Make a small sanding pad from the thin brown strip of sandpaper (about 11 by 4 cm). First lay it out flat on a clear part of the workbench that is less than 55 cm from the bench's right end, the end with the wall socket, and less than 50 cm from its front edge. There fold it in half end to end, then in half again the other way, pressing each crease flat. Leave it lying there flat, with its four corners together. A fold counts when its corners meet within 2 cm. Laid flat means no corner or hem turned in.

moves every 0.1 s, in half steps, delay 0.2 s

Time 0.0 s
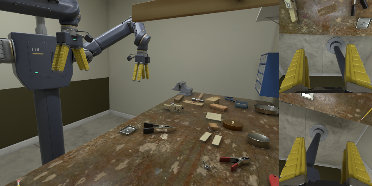C512 R425514413500600500458500409110e364462351 L500532486500600500458500409110e483435562

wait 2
L502500503
L504498507500498500500
L509496511499496498500
L512494516499494498500
L514494522499492498500
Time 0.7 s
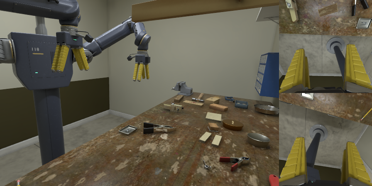C512 R425514413500600500458500409110e364462351 L501532487500600500459500409110e483436562

L517494527499492498500
L519494531499490498500e492514536
L521494534497488499500
L521494538497488499500
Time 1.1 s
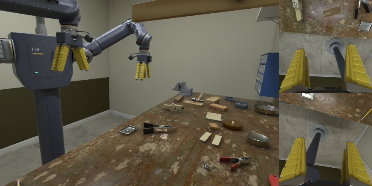C512 R425514413500600500458500409110e364462351 L504530492502600499464500407110e481436567

L521496541497488499500
L522498543497486499500e488522545
L521500546497484499500e487530548
L519502547497484499500e488534550
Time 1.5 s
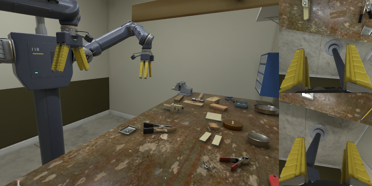C512 R425514413500600500458500409110e364462351 L509529500502600497472497404110e479440576

L519506547498484501500e487536548
L518510545497484502500e489540547
L516516544495486503500e489546547
L514518541495486503500e490550544
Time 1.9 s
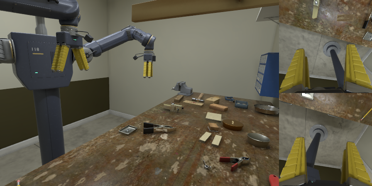C512 R425514413500600500458500409110e364462351 L513530509502600494484495401110e476447587

L511524538496486505500e494556539
L510528531497488507500e496560535
L507532526497490507500e499564529
L505534520495490508500e501566525
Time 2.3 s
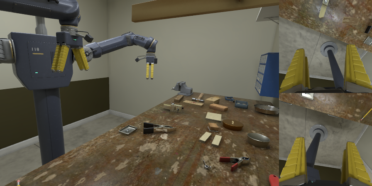C512 R425514413500600500458500409110e364462351 L516534518499600490494490401110e474458596

L505536511495492508500e503570520
L505538504495494508500e507572512
L504540495497496507500e512572504
L502540487497496507500e515572498
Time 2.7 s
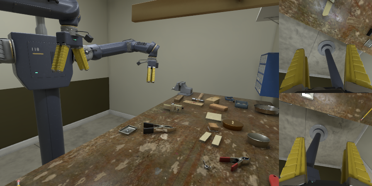C512 R425514413500600500458500409110e364462351 L517541521495599486501486401110e475472602

L502538480497498507500e518570491
L502536473497502507500e522568482
L501534464499504506500
L500532458499504506500
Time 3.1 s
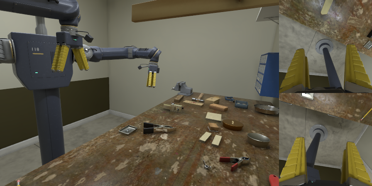C512 R425514413500600500458500409110e364462351 L517549519491598484504484401110e477487602

L500528455500506504500e529552463
L503522451501506502500e530546458
L503516444501508502500e532538452
L502514442503510501500e532534449
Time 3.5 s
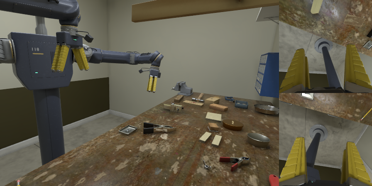C512 R425514413500600500458500409110e364462351 L518555511486598483501483401110e483499596

L504508441503510498500e533526447
L502504442503510498500e530520446
L503498444503510498500e530514446
L506494445504510495500e529508444
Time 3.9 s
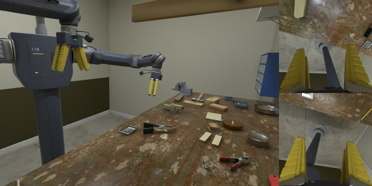C512 R425514413500600500458500409110e364462351 L518558497485598486494485401110e490506585

L504492446506510494500e527502445
L504490450505510492500e524498448
L506486452505510492500e522494449
L507484454505510492500e522492451
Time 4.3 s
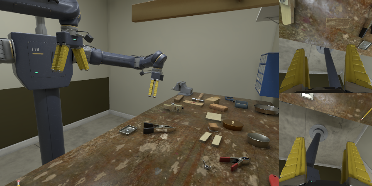C512 R425514413500600500458500409110e364462352 L519557486487599491486489402110e496508573

L504482457505508492500e518488453
L505482462505508492500e516488457
L505482466505506492500e514486461
L504484469505506492500e511486465
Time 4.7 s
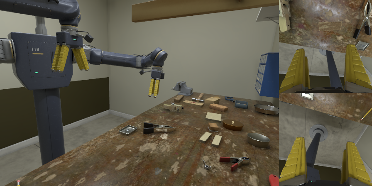C512 R425514413500600500458500409110e364462351 L520553477492600495479493402110e500507563

L505484474505506492500e510486470
L504486476503506493500e509488473
L505488481501504494500e506488480
L503488486502502496500
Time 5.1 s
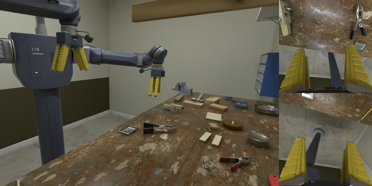C512 R425514413500600500458500409110e364462351 L521550471497600498475498403110e503504555

L501490490502502496500
L500494493
hold
hold
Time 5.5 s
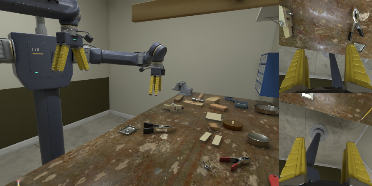C512 R425514413500600500458500409110e364462351 L522548468500600500473500404110e504502551

hold
L507510496
L514524492
L523544484
L530560479
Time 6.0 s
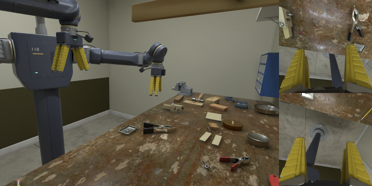C512 R425514413500600500458500409110e364462351 L522549467500600500472500404110e504502551

L535574476
L533580477
L526580481
L519572488
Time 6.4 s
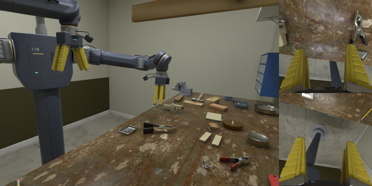C512 R425514413500600500458500409110e364462351 L529562463499600500473500404110e504508546

L510554494
L505534497
L503516498
hold
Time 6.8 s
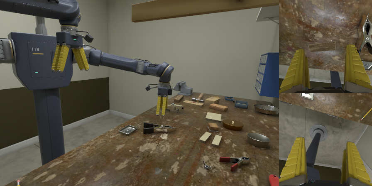C512 R425514413500600500458500409110e364462351 L532575460499600500473500404110e504516542

L500500500
hold
L498502501
L497510507
L495520510
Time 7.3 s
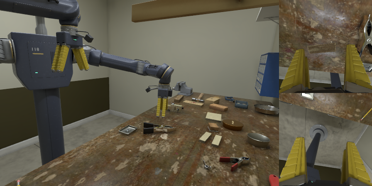C512 R425514413500600500458500409110e364462351 L532577460500600500473500404110e504517542

L492534517
L489542521
L493542519
L496532512
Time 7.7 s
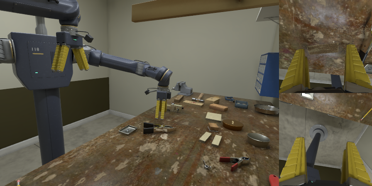C512 R425514413500600500458500409110e364462351 L531582463500600500472500404110e503519544

L498522504
L499512503
L500506500
hold
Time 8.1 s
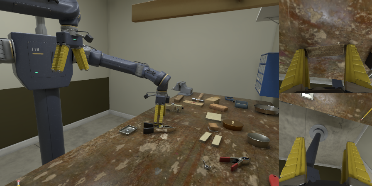C512 R425514413500600500458500409110e364462351 L530588465500600500473500404110e502522546

hold
L500504500500500500490
L500504500500500500490
L500504500500500500490
hold
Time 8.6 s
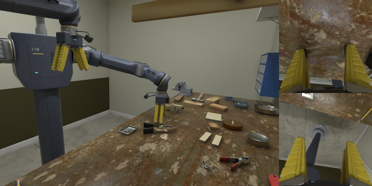C512 R425514413500600500458500409110e364462351 L530588465500600500473500404110e502522546

L500506500500500500490
hold
L500508500500500500497
L500510500500500500497
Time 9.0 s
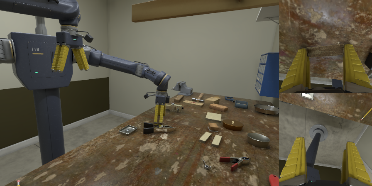C512 R425514413500600500458500409110e364462351 L530587465500600500473500404100e502521546

hold
hold
L500508500500500500490
hold
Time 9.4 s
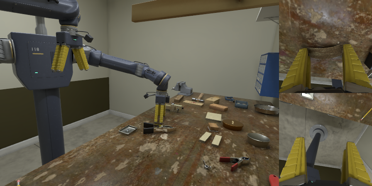C512 R425514413500600500458500409110e364462351 L530587465500600500473500404097e502521546

L500506500500500500490
L498508501500502500490
L498506501500502500490
L498506501500500500490
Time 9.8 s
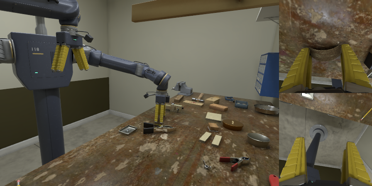C512 R425514413500600500458500409110e364462351 L530587465500600500473500404089e502521546

L500506500500500500490
L500506500500500500490
L499504498500500500490
L499504498500500500490
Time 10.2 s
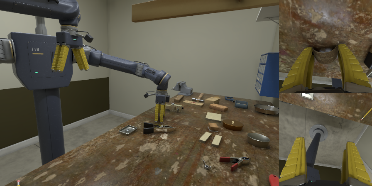C512 R425514413500600500458500409110e364462351 L530586465500600500473500404073e502521546

L501502502
L501502502500500500496
L500500500500500500490
hold
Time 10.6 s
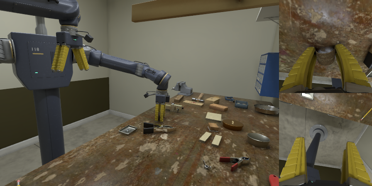C512 R425514413500600500458500409110e364462351 L530586465500600500473500404060e502521546

hold
hold
L500498500
L500494500
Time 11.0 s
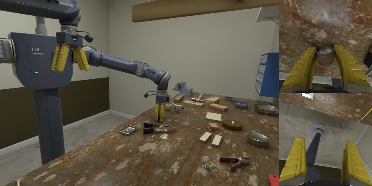C512 R425514413500600500458500409110e364462351 L530586465500600500473500404051e502521546

L500484500
L500470500
L500456500
L500446500
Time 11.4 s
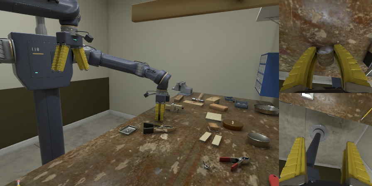C512 R425514413500600500458500409110e364462351 L530585465500600500473500404051e502520546

L500446500
L500458500
L500476500
L500490500
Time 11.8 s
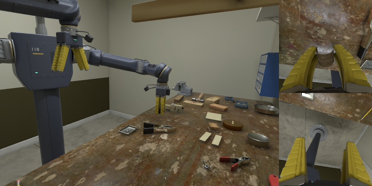C512 R425514413500600500458500409110e364462351 L530575465500600500473500404051e503515547

hold
hold
hold
L493500488500504500500
L484500470500506500500
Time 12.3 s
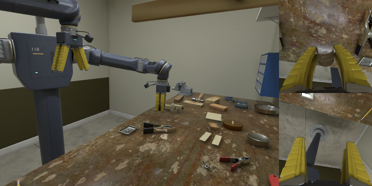C512 R425514413500600500458500409110e364462351 L530571465500600500473500404051e503513547

L471502445500510500500
L459502426500512500500e506516437
L450502411500516500500
L446502404500516500500
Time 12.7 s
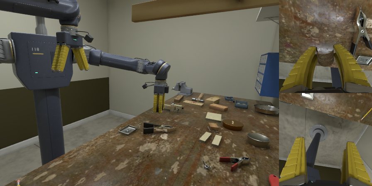C512 R425514413500600500458500409110e364462351 L526572457500600500468500405051e504514542

L446500404500516500500
L444500403500516500500
L444500403500518500500
L444502403500518500500
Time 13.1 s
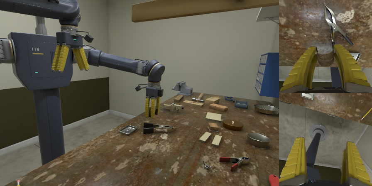C512 R425514413500600500458500409110e364462352 L514572438500600500457500410051e505517525

L444500403497516499500e483512407
L446502404497516499500e478514408
L444502405500518500500e474512405
L444502403500518500500
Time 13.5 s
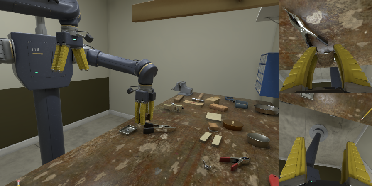C512 R425514413500600500458500409110e364462352 L503572418500600500447500415051e502518506

L444502403500516500500
L447502406499516498500
L447502406497516499500
L448506408497516499500
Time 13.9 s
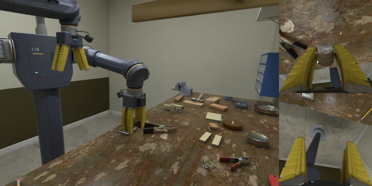C512 R425514413500600500458500409110e364462352 L491572398500600501437500423051e496519486

L454516418500512500500
L459530429500508500500e449522433
L469542446
L478548460497502499500
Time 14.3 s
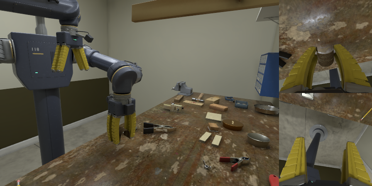C512 R425514413500600500458500409110e364462352 L481575379500600501429500429051e486520467

L487542475
L492534486
L497522495
L499514498499500498540
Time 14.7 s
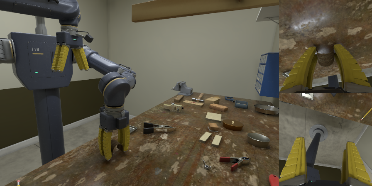C512 R425514413500600500458500409110e364462352 L476583372500600500428500431051e478525458

L500506500499500498540
L500502500500500500540
L500500500500500500540
L500498500500500500540
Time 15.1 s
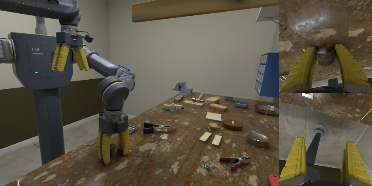C512 R425514413500600500458500409110e364462351 L476586371500600500428500431057e477527458

L500498500500500500528
hold
hold
hold
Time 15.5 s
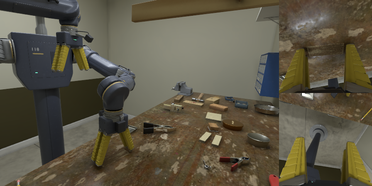C512 R425514413500600500458500409110e364462351 L476586371500600500428500431110e477527458

L500494500
L500486500496500498500
L500482500489500490500
L503484501483500484500
L503488501480500479500
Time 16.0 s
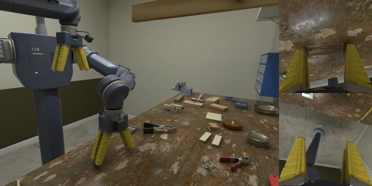C512 R425514413500600500458500409110e364462351 L476585371500600500428500431110e477526458

L502490499475500475500
L500492500474500474500
L500492500475500475500
L500494500480500482500
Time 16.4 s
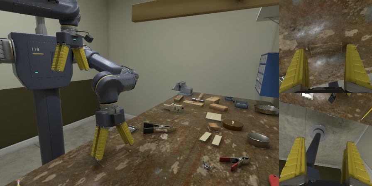C512 R425514413500600500458500409110e364462351 L476582371515598485428500431110e482528465

L500496500484500486500
L502498499
hold
hold
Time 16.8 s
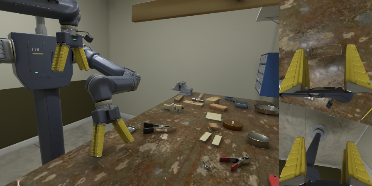C512 R425514413500600500458500409110e364462351 L476580371528591471428500430110e485531471

hold
L499504498495500496500
L501508497490500492500
L502514499487502487500
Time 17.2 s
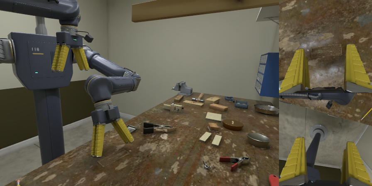C512 R425514413500600500458500409110e364462351 L476580371529591470428500430110e485532471

L503516498485502483500
L501520497487500487500
L499520498490500492500
L501514497
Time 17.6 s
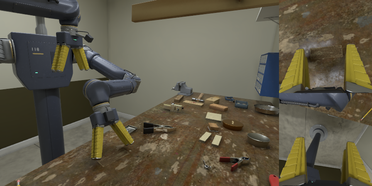C512 R425514413500600500458500409110e364462351 L477582371536585462428500431110e485536474

L500510500
L500506500
hold
hold
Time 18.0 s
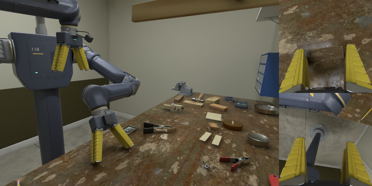C512 R425514413500600500458500409110e364462351 L477585370540582459428500431110e484539475

L500506500500500500490
L500504500500500500490
L500504500500500500490
hold
L500502500
L500502500501500502461
hold
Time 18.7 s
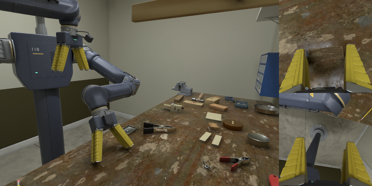C512 R425514413500600500458500409110e364462351 L477585370540582458428500431108e484539475

L500504500500500500490
L500506500500500500490
L500506500500502500490
L500506500500502500490
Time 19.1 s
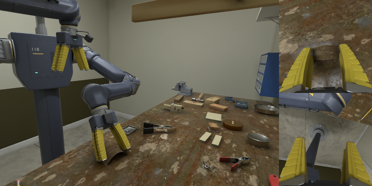C512 R425514413500600500458500409110e364462351 L477584370540582459428500431074e484538475

L500504500500500500490
L500500500500500500490
L500500500500500500490
L502500499500500500490
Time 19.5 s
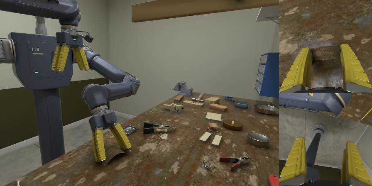C512 R425514413500600500458500409110e364462351 L477584370540582458428500431085e484538476

L500498500500500500490
L500498500500500500490
L500500500500500500490
L500500500500500500490
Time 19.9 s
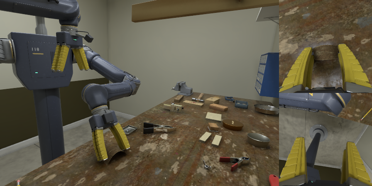C512 R425514413500600500458500409110e364462351 L477584370540582459428500431070e484538475

L499500498500500500490
L500500500500500500490
L500500500500500500490
L500500500500500500490
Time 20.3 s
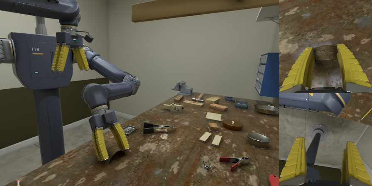C512 R425514413500600500458500409110e364462351 L477584370540582459428500431067e484538475

L500500500500500500490
L500500500500500500490
L500500500500500500490
L500500500500500500490
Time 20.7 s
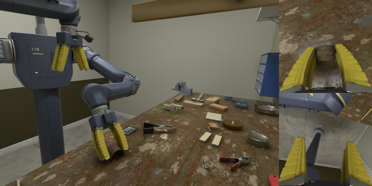C512 R425514413500600500458500409110e364462351 L477584370540582459428500431056e484538475

L500500500500500500490
L500500500500500500490
L500500500500500500490
L500500500500500500490
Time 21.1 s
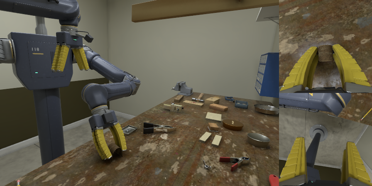C512 R425514413500600500458500409110e364462351 L477584370540582459428500431043e484538475

L500500500500500500490
L500500500500500500490
L500500500500500500490
L500500500500500500490
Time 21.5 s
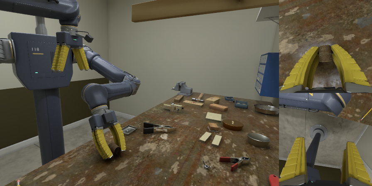C512 R425514413500600500458500409110e364462351 L477584370540582459428500431034e484538475

L502500499500500500490
L502500499500500500490
L500500500500500500491
L500500500500500500493
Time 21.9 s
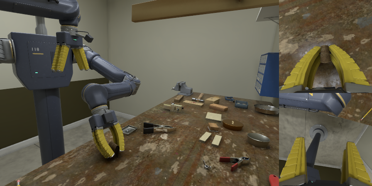C512 R425514413500600500458500409110e364462351 L477584370540582459428500431017e484538475

hold
hold
hold
hold
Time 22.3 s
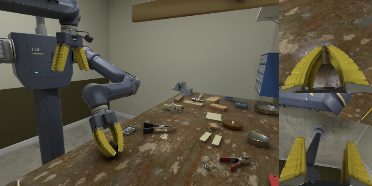C512 R425514413500600500458500409110e364462351 L477584370540582459428500431006e484538475

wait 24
L500500500500500500540
L500500500500500500540
L500498500500500500540
L500498500500500500540
L500498500500500500540
L500500500500500500540
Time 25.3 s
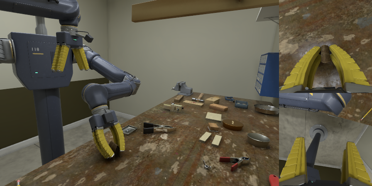C512 R425514413500600500458500409110e364462351 L477584370540582459428500431024e484538475

L500500500500500500528
hold
hold
L498496501503500505500
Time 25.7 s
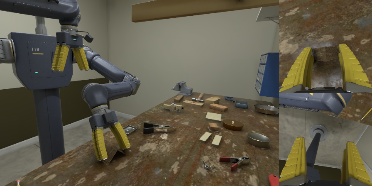C512 R425514413500600500458500409110e364462351 L477584370540582459428500431079e484538475

L497494502508500509496
L497494502516500514500
L497498502522500520494
L498498501525500525500
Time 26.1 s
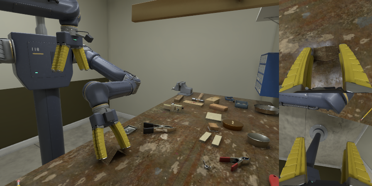C512 R425514413500600500458500409110e364462351 L476583371536585462428500431079e484537475

L499500503526500526500
L500498500526500524500
L498500501526500524496
L498500501525500525500
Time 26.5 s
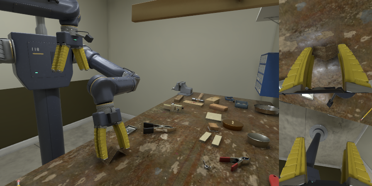C512 R425514413500600500458500409110e364462351 L476583371521595478428500431074e483532469

L499500503525500525500
L498500501519500519500
L499498498513500513500
hold
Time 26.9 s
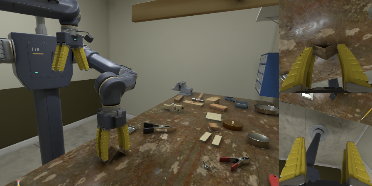C512 R425514413500600500458500409110e364462351 L476583371504600495428500431071e480527461

L500500500503500501500
hold
L500500500
L502500499500500500460
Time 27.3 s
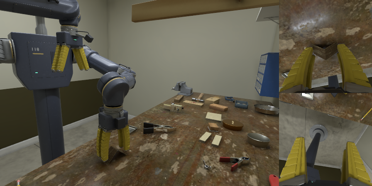C512 R425514413500600500458500409110e364462351 L476583371500600500428500431071e477525458

L502504499500498500460
L502506499500496500460
L500502500
L500496500500500500460
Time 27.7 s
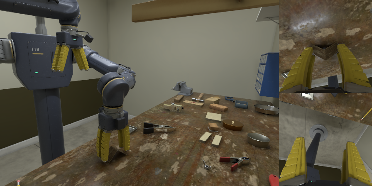C512 R425514413500600500458500409110e364462351 L476583371500600500428500430070e477525458

L500492500500500500460
L500490500500500500490
L500490500500500500490
L500490500500500500490
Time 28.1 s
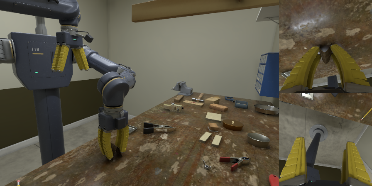C512 R425514413500600500458500409110e364462351 L476582371500600500429500430032e477525457

L502492499500500500490
L500494500500500500490
L500496500500500500490
L500496500498500501490
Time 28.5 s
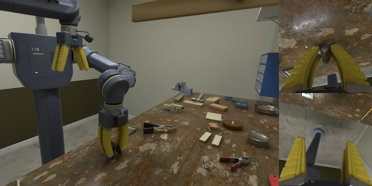C512 R425514413500600500458500409110e364462351 L476580371500600500429500430029e478523457

L500496500496500505493
L500498500490500511492
L500498500481500519493
L501498502475500525495
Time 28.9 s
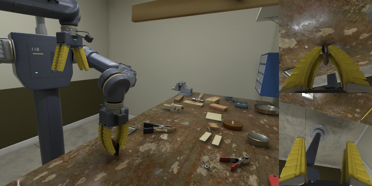C512 R425514413500600500458500409110e364462351 L476580371498600498429497430009e478523458

L501496502475500527500
L501496502475500527500
L500496500472500527500
L500498500472500527500
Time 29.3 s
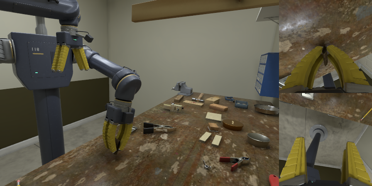C512 R425514413500600500458500409110e364462351 L476579371481596482431474432006e483529467

L500502500473500528500
L500506500473500528500
L501508502472500527500
L501508502474500526500
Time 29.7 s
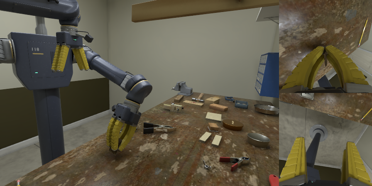C512 R425514413500600500458500409110e364462351 L476579371463586464439448440000e485538476

L501510502474500526500
L503512501475500525500
L506516506483498518500
L507516507490498511500
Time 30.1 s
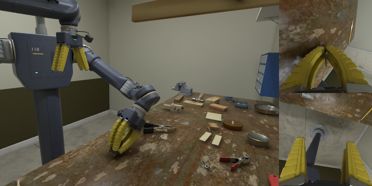C512 R425514413500600500458500409110e364462351 L476580372448569449451428452000e483547483

L507516507
L506514506498500501514
L505502504
L505492504500500500528
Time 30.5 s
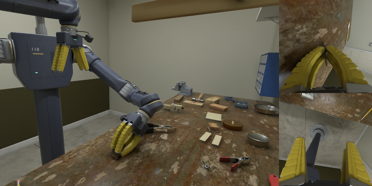C512 R425514413500600500458500409110e364462351 L478584373444562445456421456000e481553486

L504486502
L501484502500500500538
L501488502
L503492505
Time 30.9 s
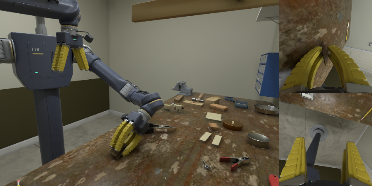C512 R425514413500600500458500409110e364462351 L478582373444561445456421457021e482553487

L506500506
hold
L507504507
L513502513
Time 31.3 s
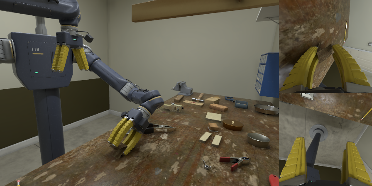C512 R425514413500600500458500409110e364462351 L478580374444561444456421457042e483552487

L524500523
L530498529502500499489
L531496530503500498500
L530492529507500493477
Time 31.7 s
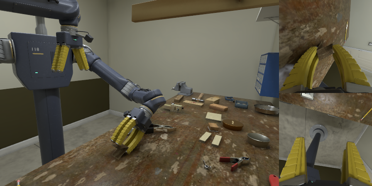C512 R425514413500600500458500409110e364462351 L482580377444562445456421457043e484551489

L525490525514500484500
L519490519520500478465
L512492512525500475500
L506496506526500474472
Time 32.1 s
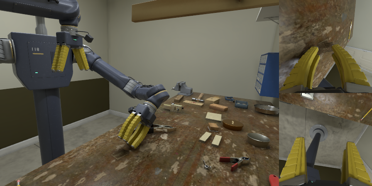C512 R425514413500600500458500409110e364462351 L487578382449569449451428451034e487548493

L504498502526502474500
L501500502526502477500
L500500500519500481500
L500502500513500487500
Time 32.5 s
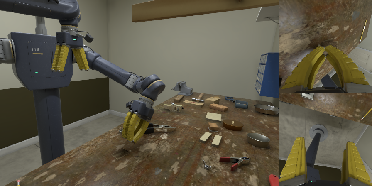C512 R425514413500600500458500409110e364462351 L489577384463585463439448441000e491539490

L500500500507500493500
hold
L500500500
hold
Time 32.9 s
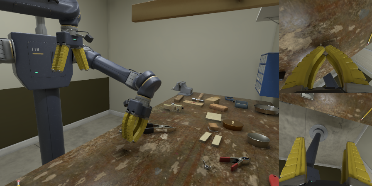C512 R425514413500600500458500409110e364462351 L489577384470591471435458436000e491534485

L500502500
L496508498
L491514494500498500500e491516496
L486522490503496498500
L483526487506496494500
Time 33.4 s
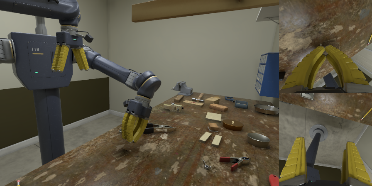C512 R425514413500600500458500409110e364462351 L489578384470591471435458436000e491534485

L482524485513498487500
L484518486519500481500
L487514487521500477500
L493514493523500476500
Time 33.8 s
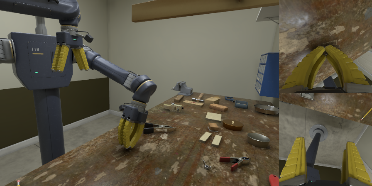C512 R425514413500600500458500409110e364462351 L485583381475593474435464433000e488536481

L495512496526500477500
L495512496524500478500
L498514497517500482500
L500518500512500488500
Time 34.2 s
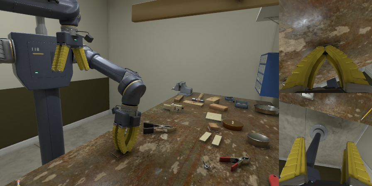C512 R425514413500600500458500409110e364462352 L483586379490599490431486429000e485531471

L500518500
L500520500503500498500
L501522502502500499500
L501520502
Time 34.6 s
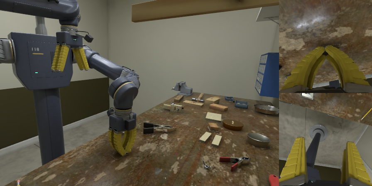C512 R425514413500600500458500409110e364462351 L483587379500600499430499428000e482529465

L501504502
L498486501501500502510
L498468501500498500509
L497456499500496500525
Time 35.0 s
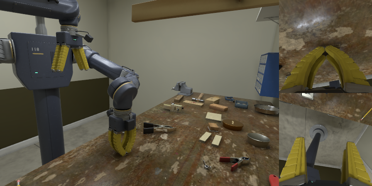C512 R425514413500600500458500409110e364462351 L483587379500600500430500428000e482528465

L497464495500490500500
L495480491501484502525
L493488493500482500500
L494492494500480500500
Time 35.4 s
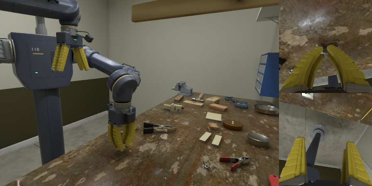C512 R425514413500600500458500409110e364462351 L483580378500600500433500426010e483524465

L496496498500464500500
L499498498500442500500
L500500500500422500500
L500500500498410501500
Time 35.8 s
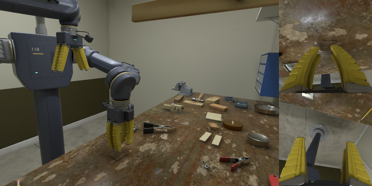C512 R425514413500600500458500409110e364462351 L481579377500600500447500415033e483522463

L500500500500404500500e506488501
L501500502500404500500
L500500500500410500500
L500500500500418500500
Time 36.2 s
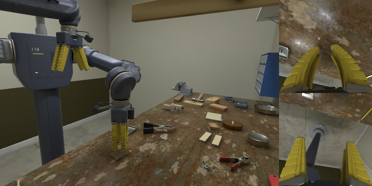C512 R425514413500600500458500409110e364462351 L481579377500600500506500400033e484518463

L500500500500438500500
L500498500498460501500e504480500
L497498499498474501500e507452496
L499500498500476500500e505418490
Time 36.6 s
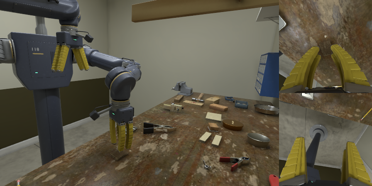C512 R425514413500600500458500409110e364462351 L481579377500600500559500419033e485515463

L502500499500484500500e501432490
L504498502
hold
L500500500
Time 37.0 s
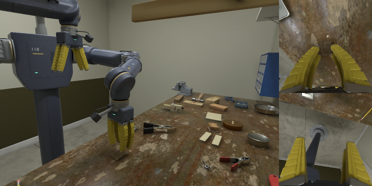C512 R425514413500600500458500409110e364462351 L481579377501600500572499430033e485503462

hold
hold
L499512498500500500497
L497524495500498500500
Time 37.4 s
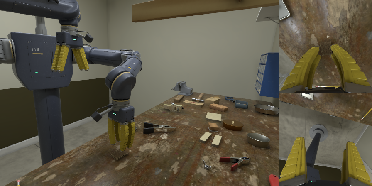C512 R425514413500600500458500409110e364462351 L481579377500600500572500430033e486502462

L497534495
L499532494500498500500
L498526497
L499518498
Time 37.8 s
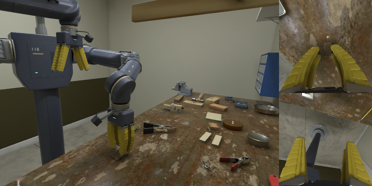C512 R425514413500600500458500409110e364462351 L481583376500600500573500431033e485505461

L500510500
L501504502500500500493
hold
L501506502
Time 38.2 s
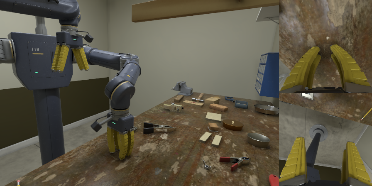C512 R425514413500600500458500409110e364462351 L481586376500600500573500431032e484508460

hold
hold
hold
hold
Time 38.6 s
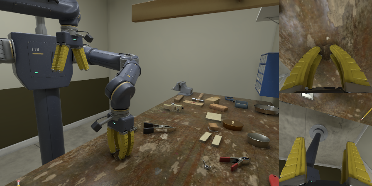C512 R425514413500600500458500409110e364462351 L481587376500600500573500432026e484508460

hold
L500504500500500500490
L500502500500500500490
L500502500500500500490
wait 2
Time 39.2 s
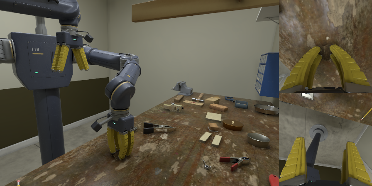C512 R425514413500600500458500409110e364462351 L481586376500600500573500432026e484508460

L501502502500500500490
L501500502500500500491
L500500500500500500493
L500500500500500500494
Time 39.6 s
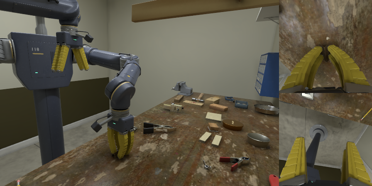C512 R425514413500600500458500409110e364462351 L481587376500600500573500432012e484508460

hold
L500500500
hold
hold
hold
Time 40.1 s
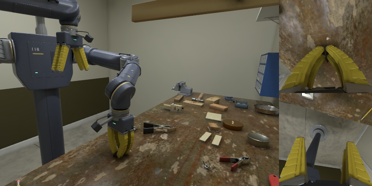C512 R425514413500600500458500409110e364462351 L481587376500600500573500432003e484508460

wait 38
L500498500497506499500
L500498500494514499500
L501498502491522496500
L500498500486530497500
L500498500485534495500
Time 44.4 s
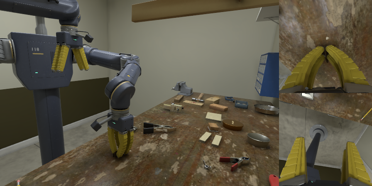C512 R425514413500600500458500409110e364462351 L481586376500600498570498428003e485508461

L500498500482536494500
L500498500482536494500
L501498502483536496500
L500498500485536495500
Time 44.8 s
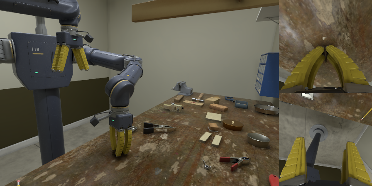C512 R425514413500600500458500409110e364462351 L481586376502599487551488415003e489510468

L500498500485536495500
L500498500483536496500
L501498502483536496500
L500498500483536496500
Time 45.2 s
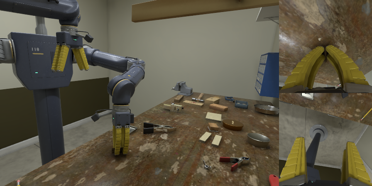C512 R425514413500600500458500409110e364462351 L481585376501597476527476407003e492514475

L500498500483536496500
L500498500483536496500
L501498502483536496500
L500498500483536499500
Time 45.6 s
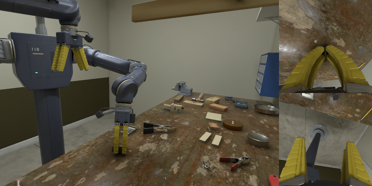C512 R425514413500600500458500409110e364462351 L481585376496594465501465406003e495518482

L500500500482534502500
L500500500483534506500
L500500500483534511500
L502500499482534513500
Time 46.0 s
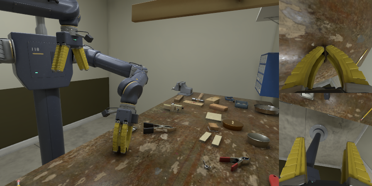C512 R425514413500600500458500409110e364462351 L481585376487589456478454414003e496523488

L502500499482534513500
L500500500482534513500
L499500498482534513500
L499502498482534513500
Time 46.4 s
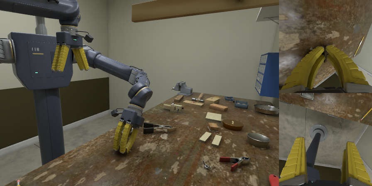C512 R425514413500600500458500409110e364462351 L481584376468581451463442428003e495530491

L499502498482534513500
L499504498482534513500
L499504498484534512500
L499504498484534512500
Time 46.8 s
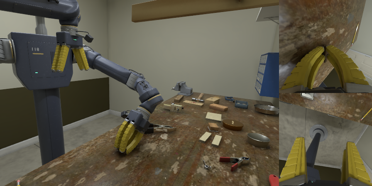C512 R425514413500600500458500409110e364462351 L481584376449571452453430446003e492536488

L496504498484534512500
L496504498487528510500
L496502498493520507509
L499500498497510502500
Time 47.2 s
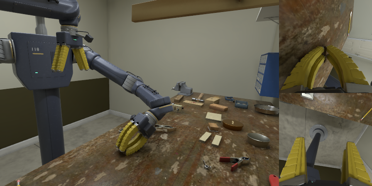C512 R425514413500600500458500409110e364462351 L482584377432560458450420467003e486538479

L500498500e489504486
L503498501500502500500e491508494
L507504503e494506494
L509502504502500499497e499502498
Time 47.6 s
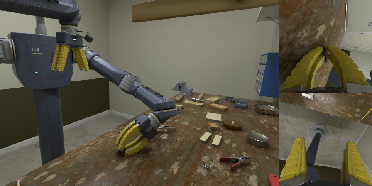C512 R425514413500600500458500409110e364462351 L481583376426556462450417475010e483538473

L510502505
L513504506501500497508
L514502508501500497510
L518498510502500496504
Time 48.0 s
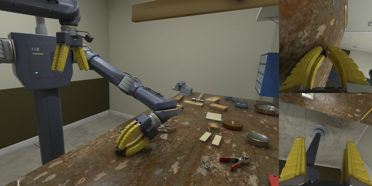C512 R425514413500600500458500409110e364462351 L482583377425555462451416475013e482538472

L523496511504500495509
L526494515509500488500
L522486512512500478500
L510476505514500470500
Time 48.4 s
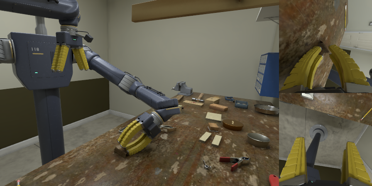C512 R425514413500600500458500409110e364462351 L485582378426556463450417475022e483537472

L500476500517500466509
L493486497517500466500
L491496496517500466500
L489500493517500466500
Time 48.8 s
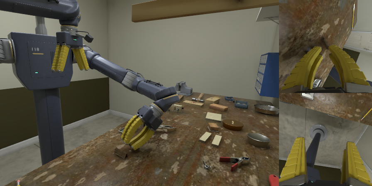C512 R425514413500600500458500409110e364462351 L488578379438572469435431468026e487532476

L489502493519500467503
L489502493519500467500
L487502494517500466500
L487502494517500466500
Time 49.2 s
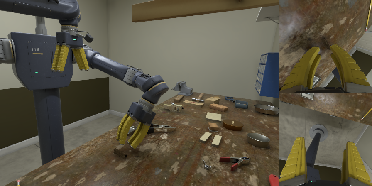C512 R425514413500600500458500409110e364462351 L486578378458588479421453460032e489526474

L487502494518500468500
L486502492518500468500
L487502494516500469503
L490500495513500475500
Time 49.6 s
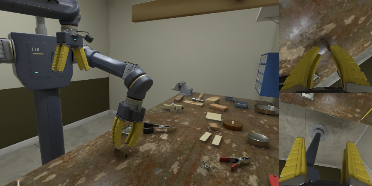C512 R425514413500600500458500409110e364462351 L483578377481598490413478456032e487520469

L496500498508500483500
L499500498504500491500
hold
hold
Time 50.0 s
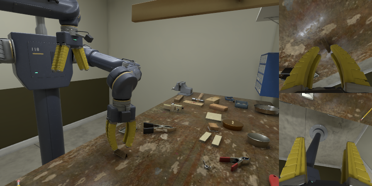C512 R425514413500600500458500409110e364462352 L481578376499600499411498455033e484516463

hold
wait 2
L500502500501494502500
L501502497501484502500
L501502494500474500500
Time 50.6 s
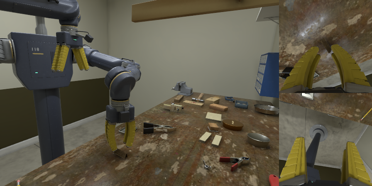C512 R425514413500600500458500409110e364462351 L481578376500600499411500454036e484516462

L501504494500466500500
L501504494500462500500
L503504493500462500500
L501506494500466500500
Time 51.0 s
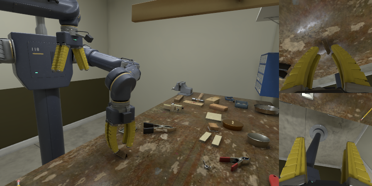C512 R425514413500600500458500409110e364462351 L481579375500600500422500438036e483515461

L501512494500470500500
L501520497500480500500
L502528499500490500500
L500526500
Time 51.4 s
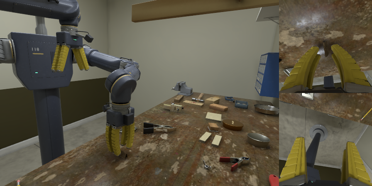C512 R425514413500600500458500409110e364462351 L482581374500600500439500421036e482515460

L500520500
hold
L500504500
hold
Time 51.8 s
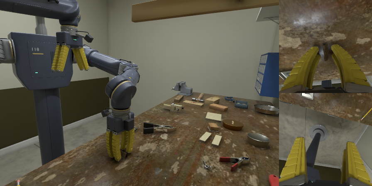C512 R425514413500600500458500409110e364462351 L482586374500600500441500420036e481517460

L500500500500500500464
hold
hold
hold
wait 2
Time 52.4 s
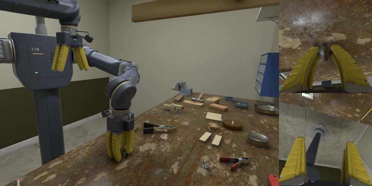C512 R425514413500600500458500409110e364462351 L482586374500600500440500420031e481518460

hold
hold
hold
hold
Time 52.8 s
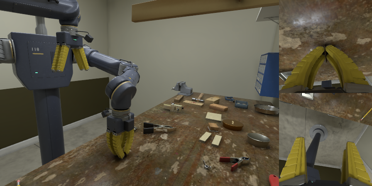C512 R425514413500600500458500409110e364462351 L482586374500600500440500420001e481518460

hold
hold
hold
L500498500
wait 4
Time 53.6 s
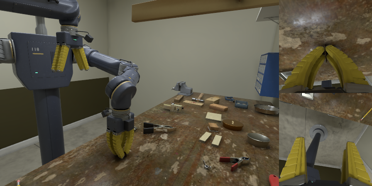C512 R425514413500600500458500409110e364462351 L482586374500600500440500420001e481518460

L500498500497502502500
L500496500491502505500
L501496502486502511500
L500498500478504518500
L500498500473506521500
L500498500471506522500
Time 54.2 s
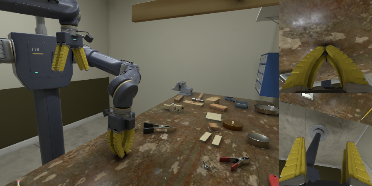C512 R425514413500600500458500409110e364462351 L482585374496600495440493421001e484519463

L500498500471506522500
L501500502471506522500
L501498502473506524500
L501498502471504525500
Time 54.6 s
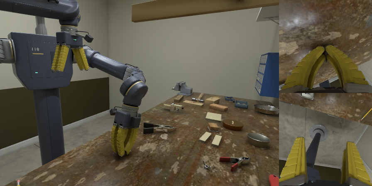C512 R425514413500600500458500409110e364462351 L482585374482596479439472426001e488526474

L500500500473504524500
L500502500473504524500
L502500499473504524500
L500502500474504526500
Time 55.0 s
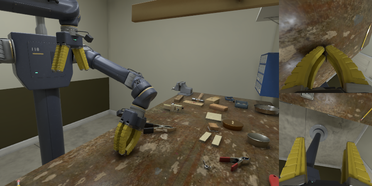C512 R425514413500600500458500409110e364462351 L482584374463584460444445437001e490535483

L500500500474504526500
L500500500474504523500
L500500500478502518500
L500500500485502514513
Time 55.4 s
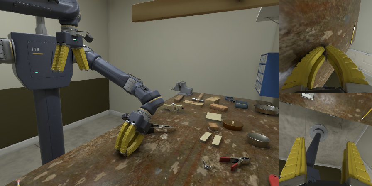C512 R425514413500600500458500409110e364462351 L482584374450569448453428449001e488544488

L500500500491500508500
L501498502497500502500
L501500502
L502504503
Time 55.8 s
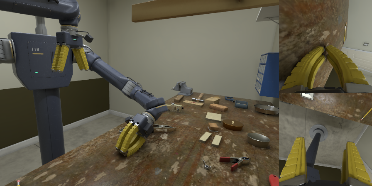C512 R425514413500600500458500409110e364462351 L482584374441554440462416461006e485549490

hold
L502504503
hold
hold
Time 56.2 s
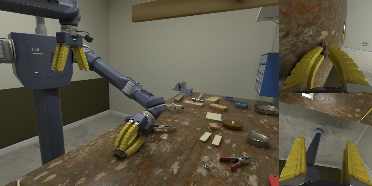C512 R425514413500600500458500409110e364462351 L482583374441554440462416462013e486549490

L502502503
L503500505
L507500507
L507500507
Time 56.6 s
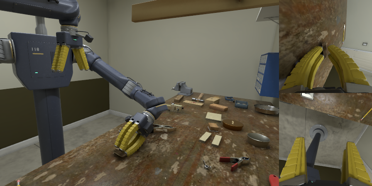C512 R425514413500600500458500409110e364462351 L482583374441554440462416462013e486549490

L508500509
L509498511502500499503
L513496513
L516492514505500497508
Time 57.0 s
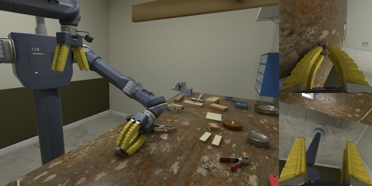C512 R425514413500600500458500409110e364462351 L483582376441554440462416461014e486548491

L513484513512500488500
L508476509517500482507
L505474504524502478500
L500482500527502476500
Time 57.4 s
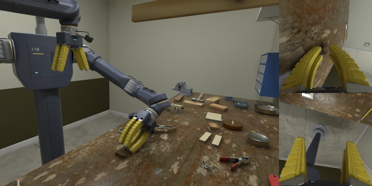C512 R425514413500600500458500409110e364462351 L486581379443559442459419458024e489546493

L494490494528500473500
L491498494528500473503
L492502491528500473500
L491504489526502474500
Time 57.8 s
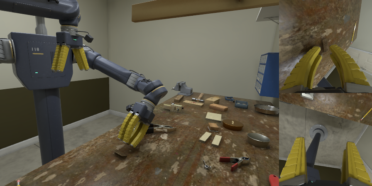C512 R425514413500600500458500409110e364462351 L486577379455577455446436445026e492535489

L489504490525502473500
L492504491527500472500
L492502491528500473500
L491502489528500473504
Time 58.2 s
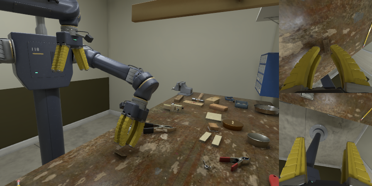C512 R425514413500600500458500409110e364462352 L484578377471591471436459435030e492526480

L490502492526500474500
L490502492525500475500
L494502494521500480500
L497502495515500486500
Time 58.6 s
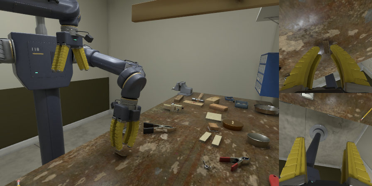C512 R425514413500600500458500409110e364462352 L483578375487598487431482430030e487518468

L499500498
hold
hold
hold
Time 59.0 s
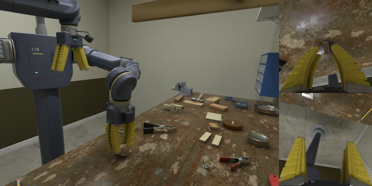C512 R425514413500600500458500409110e364462352 L482579374500600500430500429036e483514460

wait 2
L503502498500498500464
L507506496
L510508494500498500500
L510508494500498500500
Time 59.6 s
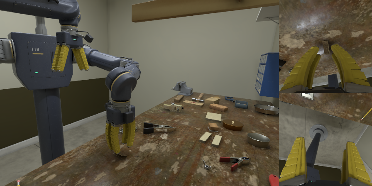C512 R425514413500600500458500409110e364462351 L482579374500600500430500428036e483514460

L510508494
L509508495500498500500
L505512497
L501518497
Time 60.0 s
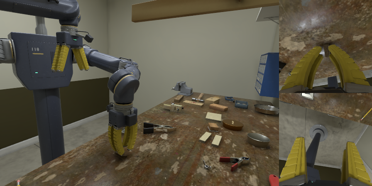C512 R425514413500600500458500409110e364462351 L484581372500600500431500428012e481515459

L500526500
L500530500
L501532502
L500528500
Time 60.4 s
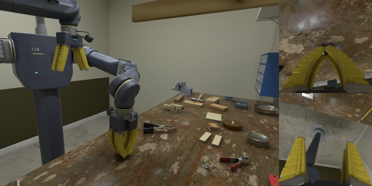C512 R425514413500600500458500409110e364462351 L485585372499600500432500427000e480517458

L500522500
L500526500
L500528500
hold
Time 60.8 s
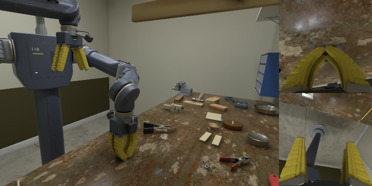C512 R425514413500600500458500409110e364462351 L485587372500600499432499427000e479519458

L499514503
L499498503
L499486503
L497476502e508478502
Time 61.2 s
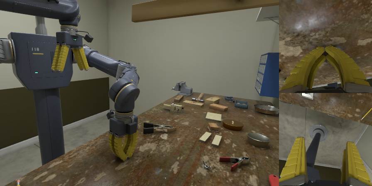C512 R425514413500600500458500409110e364462351 L485587372500600500431499427000e479519458

L490478506
L482490513
L478506518
L481516514
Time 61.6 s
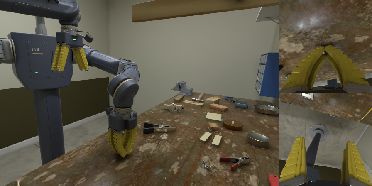C512 R425514413500600500458500409110e364462351 L483584373500600500432500427000e481516459

L489524509
L495528503
L500526500
L500528500
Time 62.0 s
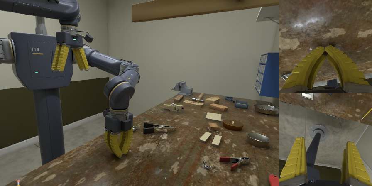C512 R425514413500600500458500409110e364462351 L480587376500600500432500427000e483518461

hold
L499526503
hold
hold
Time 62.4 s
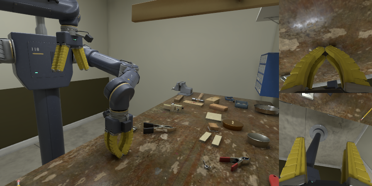C512 R425514413500600500458500409110e364462351 L480588375500600499432499427000e482519461

L498512501
L498498501502500499510
L499478503
L498456504500500500528
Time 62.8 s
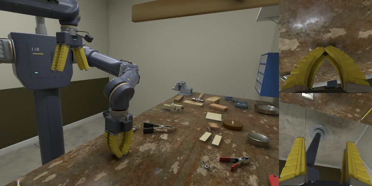C512 R425514413500600500458500409110e364462351 L480587376500600500432500427000e482518461

L496450509
L491458512500500500528
L492464517
L492466517501500502522
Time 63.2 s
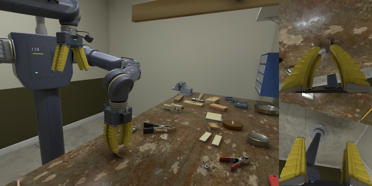C512 R425514413500600500458500409110e364462351 L479579377500600499432500427034e484514463

L492466517
L490468518501500502522
L490468518
L490468518500500500523
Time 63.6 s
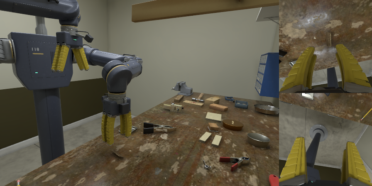C512 R425514413500600500458500409110e364462351 L477572381500600500432500427066e488509466

L490468518
L492466517500500500524
L489468516
L491470515
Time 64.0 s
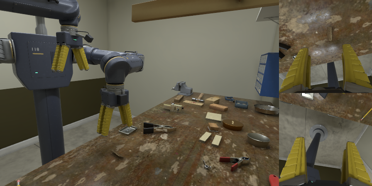C512 R425514413500600500458500409110e364462351 L475565384500600499432500427097e490504469

L492474514
L495482510
hold
L498496501
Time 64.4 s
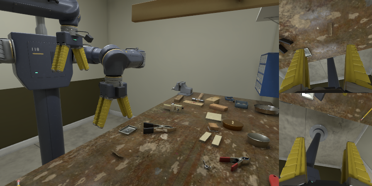C512 R425514413500600500458500409110e364462351 L474560387500600499432500427110e492499472

hold
L500500500
hold
hold
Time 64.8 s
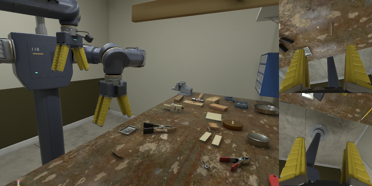C512 R425514413500600500458500409110e364462351 L473559388500600499432500427110e493498472

hold
hold
hold
hold
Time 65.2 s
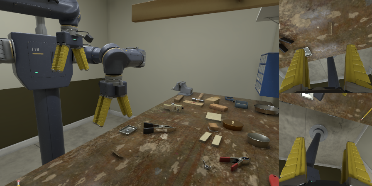C512 R425514413500600500458500409110e364462351 L473559388500600499432500427110e493499472

hold
hold
hold
hold
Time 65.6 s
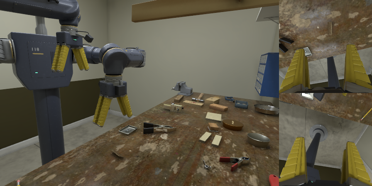C512 R425514413500600500458500409110e364462351 L473559388500600499432500427110e493499472

done
